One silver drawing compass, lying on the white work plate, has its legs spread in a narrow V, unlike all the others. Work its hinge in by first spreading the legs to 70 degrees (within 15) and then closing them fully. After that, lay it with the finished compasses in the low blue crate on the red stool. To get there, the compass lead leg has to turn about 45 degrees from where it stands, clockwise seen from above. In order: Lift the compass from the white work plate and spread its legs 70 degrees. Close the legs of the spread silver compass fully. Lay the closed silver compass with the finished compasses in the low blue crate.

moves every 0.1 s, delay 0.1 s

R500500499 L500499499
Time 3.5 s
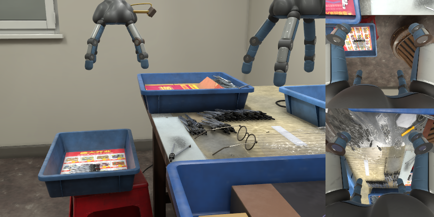C515 R569525422500600500420500560195t500390679i609500679m500609679r391500679e465462417 L463529500500600500580500440196t500610679i610500679m500390679r390500679e360464485

Li503500499r497500499
Li513500495r487500495
Li523500489r477500489
Li529500483r471500483
Li523500484r477500484
Li514500489r486500489
Li507500494r493500494
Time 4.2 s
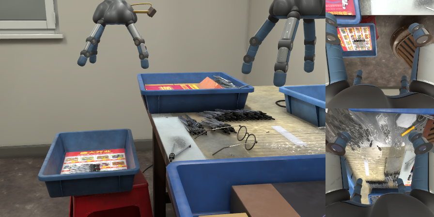C515 R569525422500600500420500560195t500390679i609500679m500609679r391500679e465462417 L463529500500600500580500440196t500610679i641500662m500390679r359500662e360464485

hold
R500499498 Lt500499500m500501500
R497497492 L502501495500505500500t500494500m500506500
R493495481500499500500 L506505489500512500500t500489500m500512500
R490494473501498500500 L508507486501517500500t500489500m500512500
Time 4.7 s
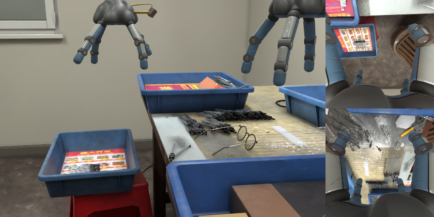C515 R567524418500600500419500559195t500390679i609500679m500609679r391500679e463463415 L464530498500600500575500433187t500604679i646500658m500397679r354500658e361463486

R489493469501498500500e492507491 L508506486501518500500t500491500m500511500e509493510
R488492467500498500500e493506492 L509506486500518500500t500494500m500511500e509492510
R488493468500498501500e494507490 L509507487500517500500t500495500m500511500e510493509
R489494472499498501500e496506491 L508507486500517500500t500495500m500511500
R491495477 L509506486499518500500t500493500m500511500
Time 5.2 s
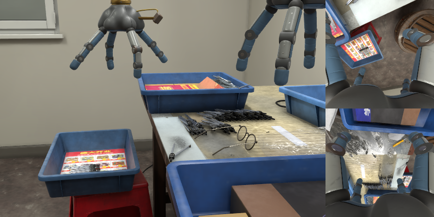C515 R561520402501600500417500556195t500390679i609500679m500609679r391500679e458467409 L469534491499600501547501412158t500592679i646500658m500414679r354500658e365459491

R494496485 L509506487500518500500t500492500m500511500
L508507487500517499500t500492500m500511500
L508507486500517499500t500492500m500512500
R500500499 L508506486500518500500t500492500m500512500e513493508
L508506486500518500500t500492500m500512500e515492509
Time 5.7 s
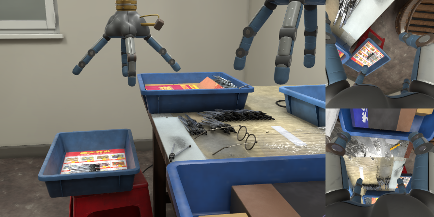C515 R559519398500600500417500556195t500390679i609500679m500609679r391500679e457468408 L474538483500600501514501401129t500579679i646500658m500431679r354500658e371457494

L509506487500517500500t500492500m500512500e514494506
L509507486499517500500t500492500m500512500e514495505
L508507486499518500500t500490500m500512500e514494505
L508506487500518500500t500489500m500513500e514494504
L509506487500517499500t500488499m500513495e515495504
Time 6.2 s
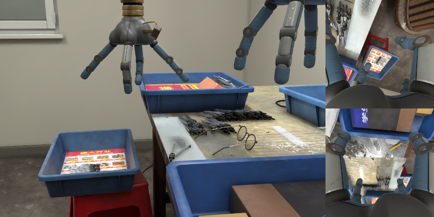C515 R559519398500600500417500556195t500390679i609500679m500609679r391500679e457468408 L478542477499600500479500402097t500565679i646500658m500449679r354500658e379453497

L508507486500517499500t500488499m500513490e515495504
L508507487500518500500t500488500m500511488
L509506487500518500500t500489500m500512488
L508506486500517500500t500489496m500511492
L508507486500517500500t500488490m500511496
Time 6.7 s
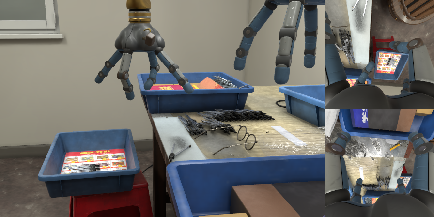C515 R559520398500600500417500556195t500390679i609500679m500609679r391500679e458468408 L483546469500600500448500415060t500547678i646500658m500468664r354500658e387451499

L508507487500518500500t500490489m500507499
L508506487500518499500t500488488m500505500e517493502
L508506487500517499500t500489493m500505500e518493502
L508507486500517500500t500491496
L508507486499517500500t500494499
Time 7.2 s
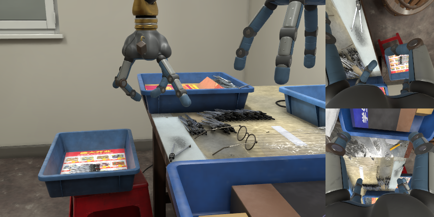C515 R559520398500600500417500556195t500390679i609500679m500609679r391500679e458468408 L488551462500600501422500438032t500529663i646500658m500477663r354500658e397448499

L509506487499518500500t500496500
L508506487500518500500t500496500
L508506486500517500500t500499500
L508507487500517499500t500497498i498500502m500505497r502500502e519494497
L508507487500518499500t500497500i501500500m500499500r499500500
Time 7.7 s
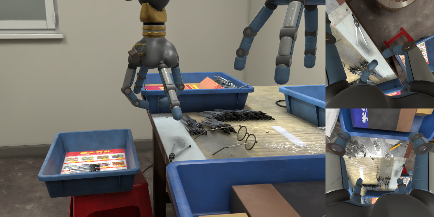C515 R560520398500600500417500556195t500390679i609500679m500609679r391500679e457468408 L493555455500600500405500468026t500524663i645500658m500479663r354500658e407445498

L508506487500518500500t500497499i499500501m500503498r501500501
L508506487500517500500t500499501i501500499m500498502r499500499
L508506487500517500500m500498501
L507507487500517500500i503500497m500498501
L507507487500517499500e518496495
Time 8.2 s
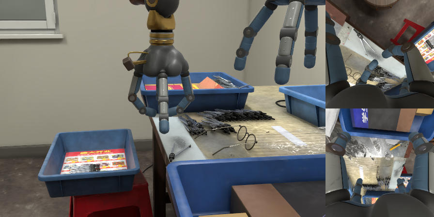C515 R560520398500600500417500556195t500390679i609500679m500609679r391500679e457468408 L498559448499600500400499502024t500522663i644500660m500479663r356500660e417444494

L505504491500512499500
L502501496
L500499499
L499499500500500500500
hold
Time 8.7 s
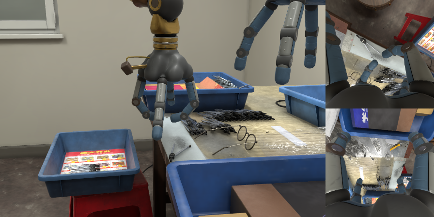C515 R560520398500600500417500556195t500390679i609500679m500609679r391500679e458468408 L500560446500600500401500513024t500522663i644500660m500478663r356500660e420443493

hold
hold
L499499499
R498499499
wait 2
L499499499
Rt500509504i495500502m500495502r505500502
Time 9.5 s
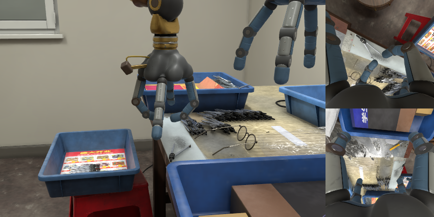C515 R559519398500600500417500556195t500390679i609500679m500609679r391500679e457468408 L499560446500600500401500513024t500522663i644500660m500478663r356500660e420443494

Rt500544512i477502509m500477509r523501509
Rt500583508i450504512m499450512r550502512
Rt500609488i439505510m499439510r561503510
Rt500593472i443503503m499444503r557503503
Rt500555474i466502499m500466499r534502499
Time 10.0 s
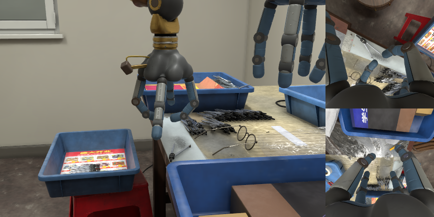C515 R559520398500600500417500556029t500503678i552505692m499552692r448503692e457468408 L499560446500600500401500513024t500522663i644500660m500478663r356500660e420443494

Rt500521486i489501499m500489499r511501499
Rt500507495i499500499m500498499r501500499
Rt500496503i494498490m500494490r506499490
Rt500490507i490496469m501490469r510497469
Rt500484511i497495448m501493449r503497448
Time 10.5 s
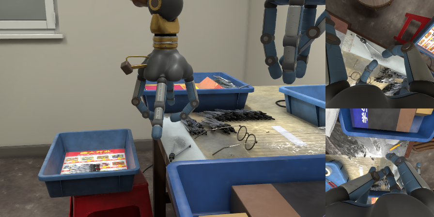C515 R559519398500600500417500556000t500521666i528503680m499529680r472503680e457468408 L500560446500600500401500513024t500522663i644500660m500478663r356500660e420443494

Rt500479513i505497454m501505453r495497454
Rt500477515i509498472m501499467r491499472
Rt500491504i506500494m500504487r494500494
Rt500497501i503500497m500503496r497500497
hold
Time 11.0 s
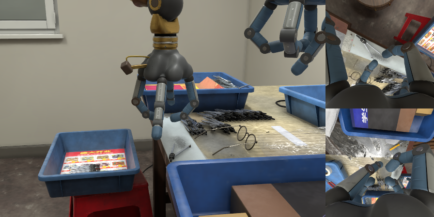C515 R559519398500600500417500556012t500501678i533500635m500533634r467500635e457468408 L499560446500600500401500513024t500522663i644500660m500478663r356500660e420443494

Rm500501498 L500503493
L503510484
L506516475
L507519469500499500500
L507520470
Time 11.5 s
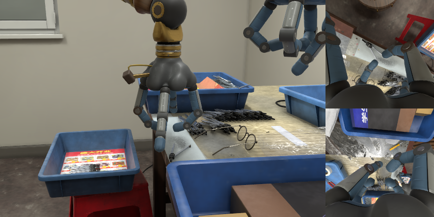C515 R559519398500600500417500556014t500500678i534500632m500534632r466500632e457468408 L502567436499600500401499512024t500522663i644500660m500478663r356500660e425448486

L506520473e514511476
L504519481e511509481
L501518490e506508486
L499515496
L499511499
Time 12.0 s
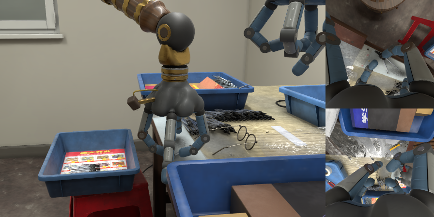C515 R559520398500600500417500556014t500500678i534500632m500534632r466500632e457468408 L504577428499600500401499512024t500522663i644500660m500478663r356500660e430453476

L499506500
R499499499
Lm500499502
hold
Lt500499500i502500498m500498502r498500498
Lt500495500m500503502
Lt500495500
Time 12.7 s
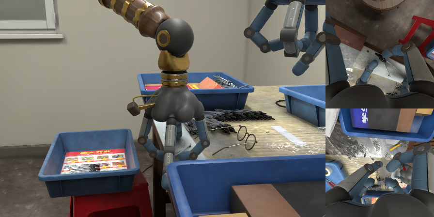C515 R559520398500600500417500556014t500500678i534500632m500534632r466500632e457468408 L504579428500600500401500512023t500521663i643500660m500479661r356500660e430454475

Lt500495500i503500497m500503501
Lt500500499m500504501
hold
Lm500503501
Lm500503502
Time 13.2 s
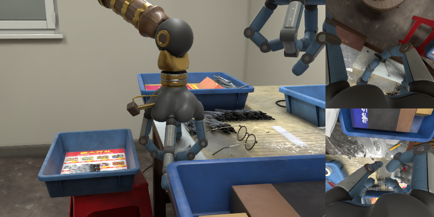C515 R559519398500600500417500556014t500500678i534500632m500534632r466500632e457468408 L504579428500600500401500512013t500519663i642500661m500486661r357500660e430454475

Lm500503502
Lm500503502
Lm500500501
Lt500496498i503500498m500502498r498500498
Lt500493495i499500501m500507494r502500502
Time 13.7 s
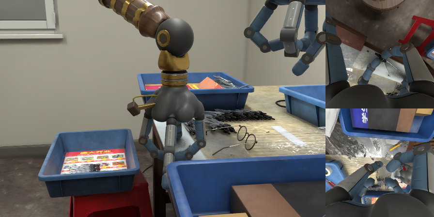C515 R559519398500600500417500556014t500500678i534500632m500534632r466500632e457468408 L504579428500600500401500512010t500519663i642500661m500490662r357500660e430454475

Lt500491493i494500505m500511491r506500505
Lt500492494i492500506m500510493r509500507
Li491500507r510500507
Lt500492495i492500506r510500507
Li492500505r508500506
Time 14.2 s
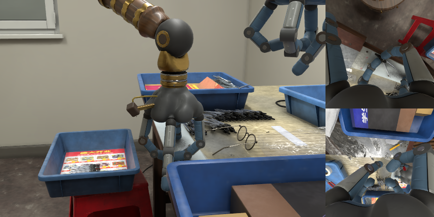C515 R559519398500600500417500556014t500500678i534500632m500534632r466500632e457468408 L504579428500600502401500512007t500518662i635500667m500491660r363500665e430454475

Li494500504r507500505
hold
L500496498i495499503
L500489498
L499480499
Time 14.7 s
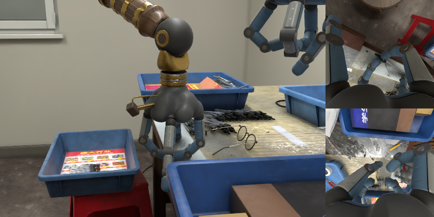C515 R559520398500600500417500556014t500500678i534500632m500534632r466500632e457468408 L504577428500600502401500512007t500517662i627500672m500491660r370500670e430453476

L499471502t500492494i497500502m500510493e497488516
L500470505498500498500e493486520
L500476508497501494500e485490522
R498501508502499502500 L500482512497502489500
R496504520504499506500 L501487514496503485500i501500499
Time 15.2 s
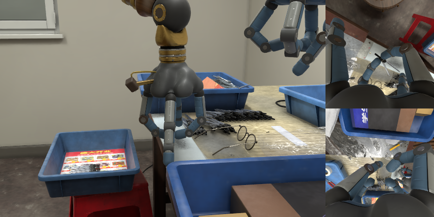C515 R559520398499600500417499556014t500500678i534500632m500534632r466500632e458468408 L505564430507600498401507513007t500517662i623500674m500491661r375500673e422448487

R495508533506499511500e519488518 L502490516495504484500
R495510542508498514500e525484523 L502491518494504483500
R495511547509498515500e527483523 L502491519494503483500i498500501
R494512548509498515500e527482521 L502492518495503483500
R494511547510498515500e529482519 L502492518495504482500
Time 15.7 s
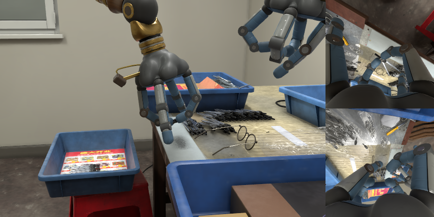C515 R556525421476596513418473551014t500500678i534500632m500534632r466500632e471460419 L508558440537592487409538517007t500517662i623500674m500491661r375500674e400448498

R494511547510498515500e530482517 L502492518495504482500
R494511548510498514500e532482514 L502492518495503483500i498500501
R494512548510498514500e534482511 L502492518494503483500
R494513547510499515500e538484508 L503492519494504483500
R494513547510499515500e542486504 L503493519495504483500
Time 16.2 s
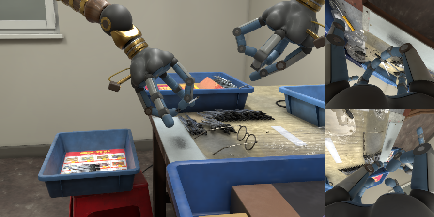C515 R552532448448581527429442540014t500500678i534500632m500534632r466500632e489450426 L510554450563574475428567518007t500517662i621500675m500491661r375500674e382448502

R493512546509499514500e542487499 L504494518495503483500
R491511542509499514500e543490493 L503493517495503483500
R487509537508499512500e536493492 L503493517495503483500
R482507532506500508500e521496494 L504493517495503483500
R477504528504501504500e503498499 L503492517495504483500
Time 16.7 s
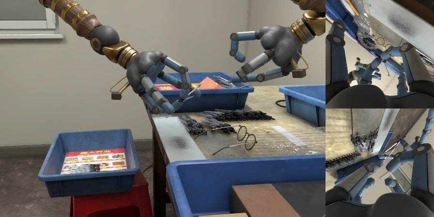C515 R546537472428560535447420527014t500500678i534500632m500534632r466500632e508446424 L513549460581547465454588514007t500517662i621500675m500491661r375500674e380447503

R473503522502501501500e488500505 L503492518495504483500
R471502517e481501508 L504493518495503483500
R474501513e482500507 L504493516495503483500
R481500508 L502494511496502487500
L501497505
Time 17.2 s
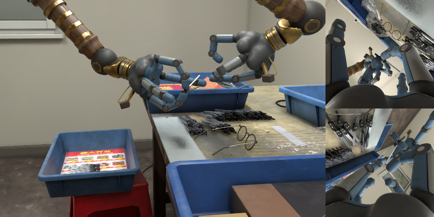C515 R533538484427557537449418526014t500500678i534500632m500534632r466500632e498445428 L515545470588517456484599507007t500517662i621500675m500491661r375500674e387452497

R498499499 L501499499500500498500
hold
hold
hold
R493501503
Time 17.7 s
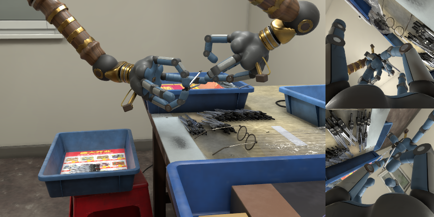C515 R532538484427557537449418526014t500500678i534500632m500534632r466500632e498445428 L516544470588514455488599506007t500517662i621500675m500491661r375500674e388453496

R487502507
R486501507
R487499505
R490498503
R493498501
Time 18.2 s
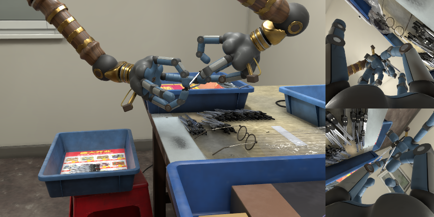C515 R526539488427557537449418526014t500500678i534500632m500534632r466500632e492446429 L516544471589514456488599506007t500517662i621500675m500491661r375500674e388453496

R496496499
R499494498
R500492497
R499490495
R498489494
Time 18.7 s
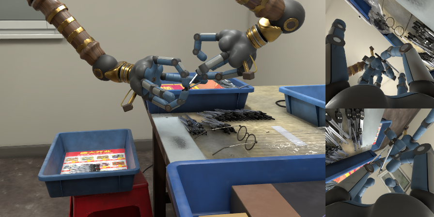C515 R524537487427557537449418526015t500500679i534500632m500534632r466500632e489445430 L516544471589514456488599506007t500517662i621500675m501491661r375500674e388453496

R498489494
R498489493e498495504
R498489492
R497490492
R496491491
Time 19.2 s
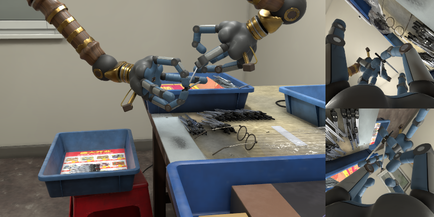C515 R523531484427558537449418526015t500500679i534500632m500534632r466500632e484444432 L516544471589514456488599507007t500517662i621500675m501491661r375500674e388453496

R496492491
R497492491
R497494492
R497495493 Lt500492495i499500500m498511492
R497496493e501497503
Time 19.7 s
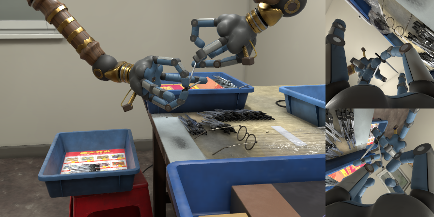C515 R521527480427558537449418526015t500500679i534500632m500534632r466500632e479444433 L516544470589514456488599507007t500517662i621500675m501491661r375500674e388453496

R498497495e503494504
R499498497e504496502 Li497500501
hold
hold
hold
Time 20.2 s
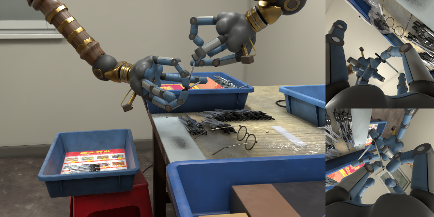C515 R521526479427557537449418526015t500500679i534500632m500534632r466500632e479442434 L516544470589514456488599507007t500517662i617500676m501491661r375500674e388453496

hold
hold
R501499498
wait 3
R501501501
R504502503
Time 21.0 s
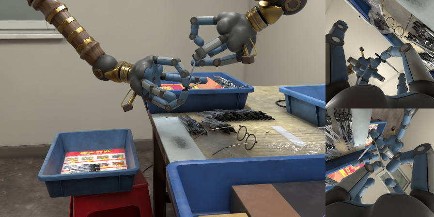C515 R521527479427557537449418526015t500500679i534500632m500534632r466500632e480442434 L516544470588514456488599507007t500517662i617500676m500491661r375500674e388453496

R509502500
R513501496
R513499492
R511497489e513497500
R505494486e509488507
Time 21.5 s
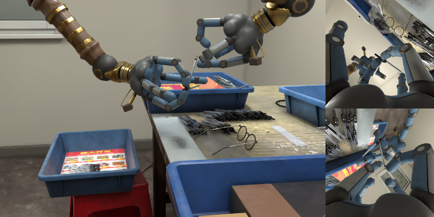C515 R527527477427557537449418526015t500500679i534500632m500534632r466500632e486442433 L516544471589514456488599506007t500517662i617500676m499491661r375500674e388453496

R498492484e505482512
R493493484e499484511
R490495487e497489508
R488497491e495493505
R487498496e493496503
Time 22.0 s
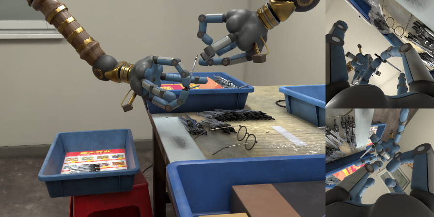C515 R524525470427557538449418526015t500500679i534500632m500534632r466500632e483435438 L516544470589514456488599506007t500517662i617500676m499491661r375500674e388453496

R487500501e493498502
R487500505
R490500505
R494499505
R499500506
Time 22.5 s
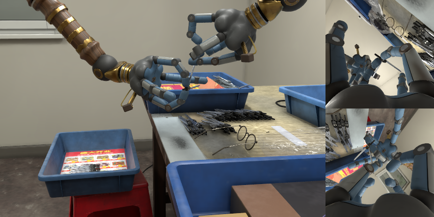C515 R518525472427557537449418526015t500500679i534500632m500534632r466500632e478434439 L516544471589514456488599506007t500517662i617500676m499491661r375500674e388453496

R503501507
R505502508
R506503509
R506505510 Li499500501m501511491
R506506510
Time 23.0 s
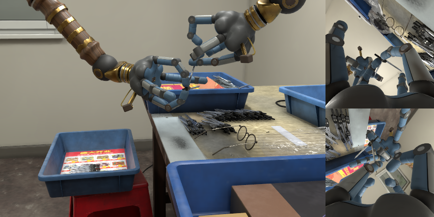C515 R520526478427557537449418526015t500500678i534500632m500534632r466500632e482435439 L516544471589514456488599506007t500517662i617500677m498491661r375500674e388453496

R505508510
R505509509e516501497
R503510508e516501497
R503511508
R502511507
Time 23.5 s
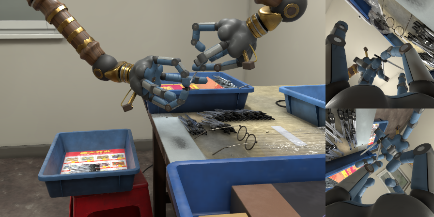C515 R523532484426557537449418526014t500500678i534500632m500534632r466500632e489436437 L516544471589514456488599506006t500517662i616500677m498491661r375500674e388453496

R502511505
R501511504t500499501 Lm504511492
R500511502
R499510501
R499509501
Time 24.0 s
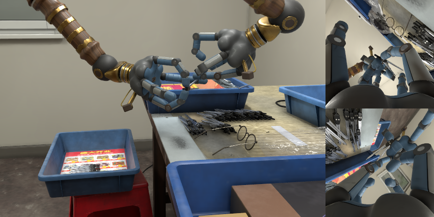C515 R523539487427557537449418526015t500500679i534500632m500534632r466500632e493439434 L516544470588514456488599506007t500517662i616500677m499491661r375500674e388453496

R499507500
R499506499
R499505499
R499504499
hold
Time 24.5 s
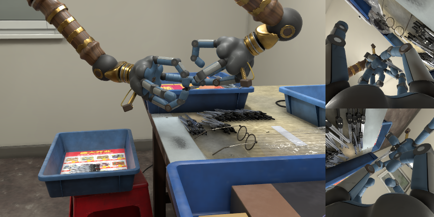C515 R523543487427557537449418526015t500500679i534500632m500534632r466500632e495441432 L516544471589514456488599506007t500517662i616500677m499491661r375500674e388453496

hold
hold
R501492498
R504486496
R509487493e508493502
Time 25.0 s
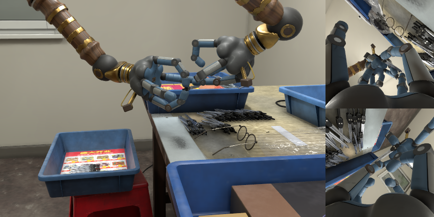C515 R524540487427557537449418526015t500500679i534500632m500534632r466500632e494440433 L516544470588514456488599506006t500517662i616500677m501491661r375500674e388453496

R514492490 L497498499500500501500
R523494487 L487497501501498504500
R529497483 L475495504502496508500
R529497484 L462492505502495512500
R527496486e530499489 L453491506502495515500
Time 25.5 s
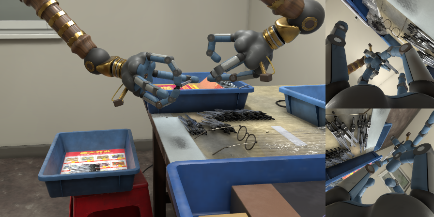C515 R537538480427557537449418526015t500499679i534500632m500534632r466500632e504440430 L506543472589525461476597507006t500517662i616500677m501491661r375500674e373447503

R531490488500500499500e532495490 L449490507502494516500m500511492
R536482491499500498500e531491492 L449490507502494516500
R534473499498500495500e520484501 L450491506502494516500
R529466507497500493500 L451494506502494516500
R523461514496500492500 L450497507502494516500
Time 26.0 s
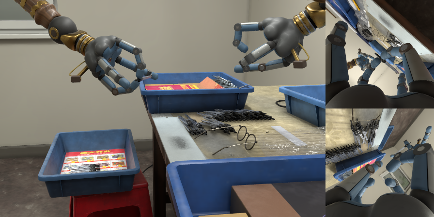C515 R555526478431563535444422528015t500499679i534500632m500534632r466500632e514433430 L477539477581553474447585506006t500517662i616500677m501491661r375500674e344432508

R519461517496500492500 L450499507502494516500
R518460518496500492500e500475513 L451500507502494516500
R518460517496500493500e503475511 L451501507502494516500m499510492
R518462516497500493500e504477509 L451503507502494516500
R517466514497500494500e505479506 L452503507503494516500
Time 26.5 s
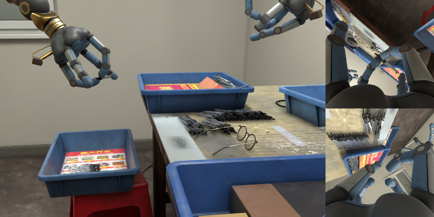C515 R565505488441575530433434534015t500499679i534500632m500534632r466500632e512419438 L449540482564575486424565501006t500517662i616500677m501491660r375500674e324421506

R513473511498500495500 L452503508503494517500
R509481507499500496500 L452504507502494517500
R504490503 L454504508502494517500
L457505510502493517500
L465508515503493516500
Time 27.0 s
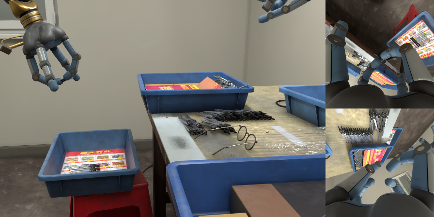C515 R570497492445579528429439535015t500499679i534500632m500534632r466500632e513414440 L421543487539592496408539493006t500517662i616500677m500491660r375500674e315412504

L475511521503494514500e511497508
L489516530502496510500e510511502
L500521537501498506500e506525494
L509523540500499504500e512529495
L516522541501499503500e520530498
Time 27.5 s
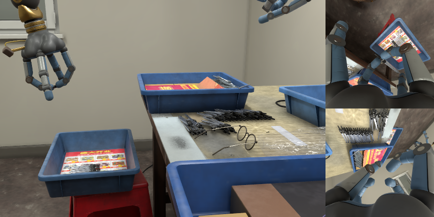C515 R570497492445579528430438535015t500499679i534500632m500534632r466500632e513414440 L416553505524597500404523487006t500517662i616500677m500491660r375500674e318419503

L519522541501499502500e528524504
L520522540501499502500e534519509
L521522540502499502500e533525503
L520522539502499502500e534526501
L518522540501499502500
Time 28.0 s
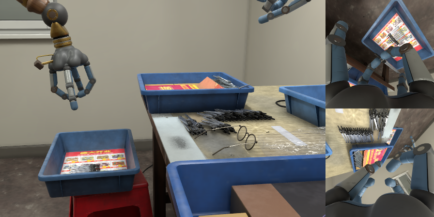C515 R570497492445579528429438535015t500499679i534500632m500534632r466500632e513414440 L427566528519598500403519486006t500517662i616500677m500491660r375500674e334431505

L519522541502499502500
L520522541502499502500
L519522539502499502500
L518520538502498502500
L517518535502498502500
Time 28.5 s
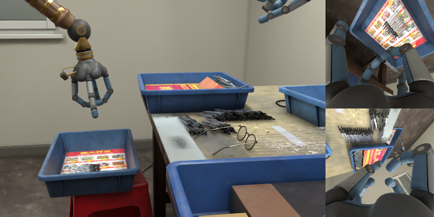C515 R570497492445579528429438535015t500499679i534500632m500534632r466500632e512414440 L437579551516599501403516484006t500517662i616500677m500491660r375500674e360441506

L513514527502499502500e549513495
L509510518e540509495
L505504510
hold
hold
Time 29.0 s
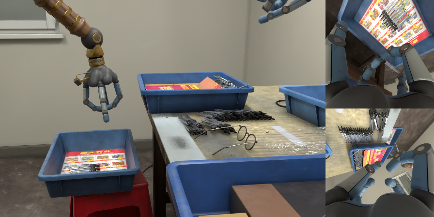C515 R570497492445579528430438535015t500499679i534500632m500534632r466500632e512414440 L441585560514599502402514483006t500517662i616500677m500491660r375500674e374445504

Lt500492494m499510493
hold
hold
R501500498 L501498498
L501497497
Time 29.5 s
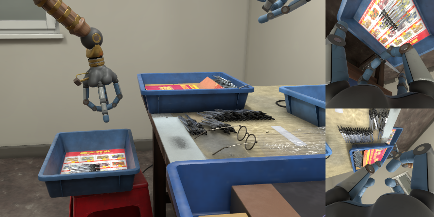C515 R570497492445579528430438535015t500499679i534500632m500534632r466500632e513414440 L441585560514599502402514483006t500517662i616500677m500491661r375500674e374445504

R500499497
hold
R500499498 L500498499
hold
R500500498 L500499498
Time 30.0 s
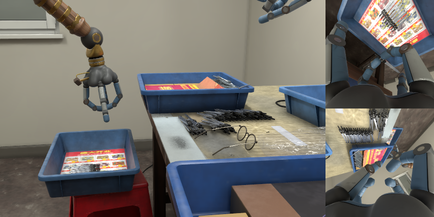C515 R570497492445579528430438535015t500499679i534500632m500534632r466500632e513414440 L442584560514599502402514483006t500517662i616500677m500491661r375500674e374445504

R500503498e507504497 L500502498e507506499
R500509498e507509497 L500507498e507511499
R500514498e507514498 L500512498e506517499
R500517499e506518497 L500517498e507521498
R500521499e507522496 L500521499e510524496
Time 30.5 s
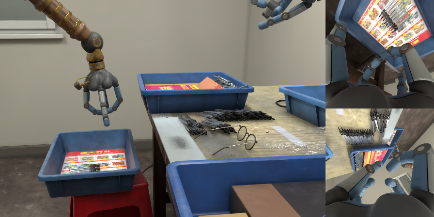C515 R570503492445579528430438535015t500499679i534500632m500534632r466500632e513420440 L442591560514599502402514483006t500517662i616500677m500491661r375500674e375451504

R500523498e507522496 L500521499e511525496
R500522498e507521496 L500520498e509524497
R499519498e506520497 L500519498e508522498
R499518498e505520497 L500518498e507522498
R500517498e506520497 L500516499e505521499
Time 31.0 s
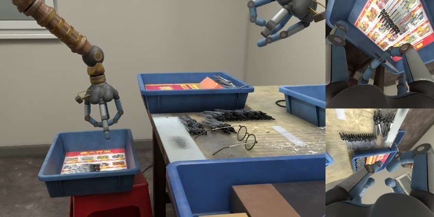C515 R570516492445579528430438535015t500499679i534500632m500534632r466500632e513432439 L442603560514599502402514483006t500517662i616500677m500491661r375500674e376463503

R500518498e506521497 L499517498e505522499
R500518498e506520497 L500517498e506521499
R500519498e506520497 L500518498e507522498
R500519498e506520497 L500517499e507522498
R499518498e506519498 L500516498e506521499
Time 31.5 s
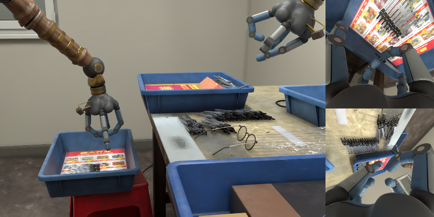C515 R570527492445579528430438535015t500499679i534500632m500534632r466500632e513443439 L442614560514599502402514483006t500517662i616500677m500491661r375500674e376474504

R499518499e506519497 L500517498e507521498
R500518499e506519497 L500517499e507521498
R500518498e506520497 L500517499e507522498
R500517498e506519497 L500516499e505521499
R500519498e506520497 L500518498e506522498
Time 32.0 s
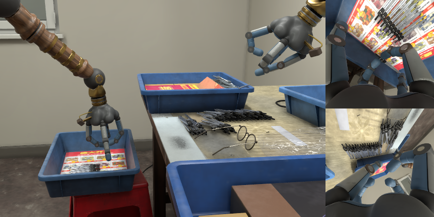C515 R570537492445579528430438535015t500499679i534500632m500534632r466500632e513453439 L442624560514599502402514483006t500517662i616500677m500491661r375500674e376484504

R500518498e506520497 L499518498e506521499
R500518498e506520497 L500517498e506521499
R500518499e506520497 L500516499e506521498
R500518499e506520497 L500516499e506521498
R500517498e505519498 L500516499e505520499
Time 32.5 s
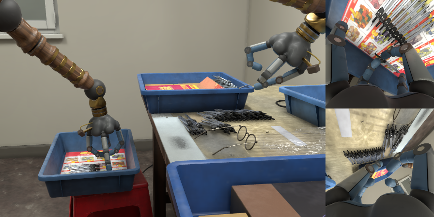C515 R570548492445579528430438535015t500499679i534500632m500534632r466500632e514464439 L442635560514599502402514483006t500517662i616500677m500491661r375500674e376495504

R500514498e504518499 L500514498e502519501
R499510498e504514499 L500509498e500515502
R499505499e505508499 L499503499e503509501
hold
hold
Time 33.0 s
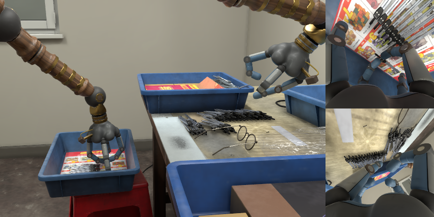C515 R570553492445579528430438535015t500499679i534500632m500534632r466500632e513470440 L442640560514599502402514483006t500517662i616500677m500491661r375500674e374500505

hold
R500500498
hold
L500500499
L500502499
L500503498
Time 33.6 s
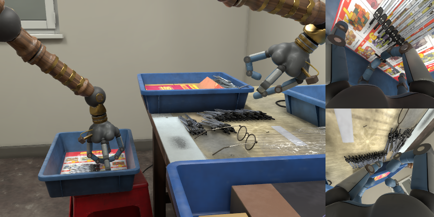C515 R570553492445579528430438535015t500499679i534500632m500534632r466500632e513470440 L442641560514599502402514483006t500517662i616500677m500491661r375500674e375501504

L500502499
L500502499
L500503498
L500503498
L500503499
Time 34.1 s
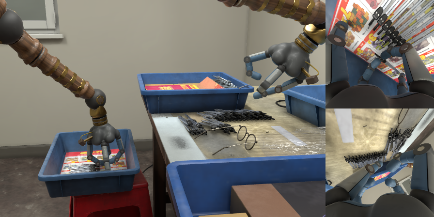C515 R570553492445579528430438535015t500499679i534500632m500534632r466500632e513470440 L442643560514599502402514483006t500517662i616500677m500491661r375500674e377503503

L500503499
L500503499
L500502499
L499502498m500511492
L500504498
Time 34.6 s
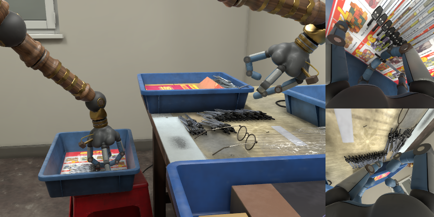C515 R570553492445579528430438535015t500499679i534500632m500534632r466500632e513470440 L442645560514599502402514483006t500517662i617500677m500491661r375500674e380505501

L500505498
L499498498
L500498497
hold
hold
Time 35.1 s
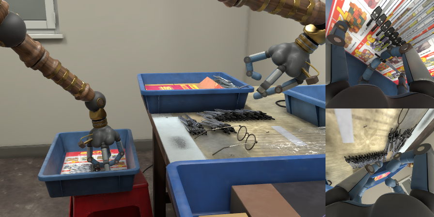C515 R570553492445579528430438535015t500499679i534500632m500534632r466500632e513470440 L442645560514599501402514483006t500517662i617500677m500491661r375500673e380505501

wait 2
Li499500500r495500496
Lt500494496i507500496m500506495
Lt500498499i520500488m500497500r486500490
Lt500501500i522500486m500491502r478500483
Lt500502500i520500487m500491502
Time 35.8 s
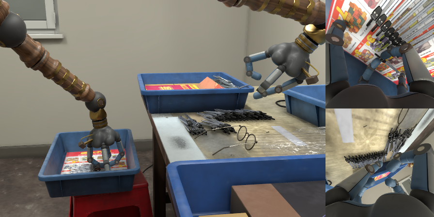C515 R570553492445579528430438535015t500499679i534500632m500534632r466500632e513470440 L442646560514599502402514483009t500517662i628500671m500489661r371500671e379505501

Lt500502501i513500490m500492502r488500490
L500496499i508500493m500496501
L500490499m500499500r496500496
L500482499
L500472498
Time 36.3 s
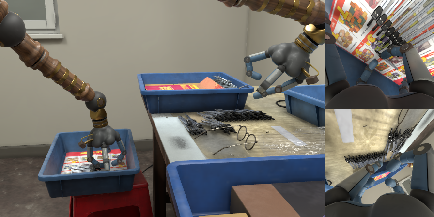C515 R570553492445579528430438535015t500499679i534500632m500534632r466500632e513470440 L442643560514599502402514483019t500519663i645500658m500480663r357500660e375502503

L500463498t500503500m500498500r495500496e479477516
L500454499t500509500m500492500e477471519
L500447498r497500497e476469518
L500446498e478469515
L500449499e483471513
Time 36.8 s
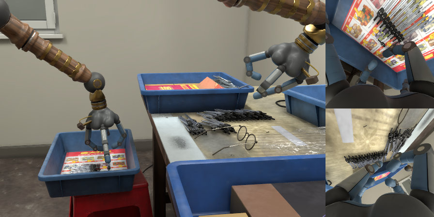C515 R570553492445579528430438535015t500499679i534500632m500534632r466500632e513470440 L442620559514599503402514483033t500527663i646500657m500474663r354500657e359485513

L501459498
L501470498
L500484499
hold
hold
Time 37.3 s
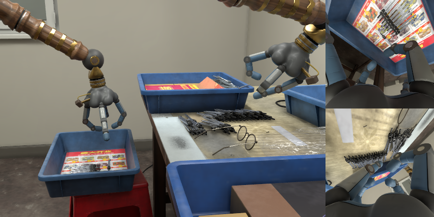C515 R570553492445579528430438535015t500499679i534500632m500534632r466500632e513470440 L442604559514599503402514483036t500528663i646500657m500473663r354500657e354478516

hold
hold
hold
hold
hold
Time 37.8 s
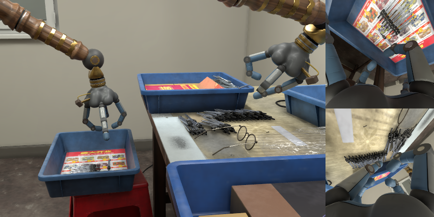C515 R570553492445579528430438535015t500499679i534500632m500534632r466500632e513470440 L442604559514599502402514483036t500528663i646500657m500473663r354500657e354478516

hold
hold
hold
hold
hold
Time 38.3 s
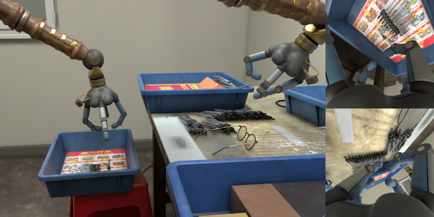C515 R570553492445579528430438535015t500499679i534500632m500534632r466500632e513470440 L442604559514599502402514483036t500528663i646500657m500473663r354500657e354478516

done
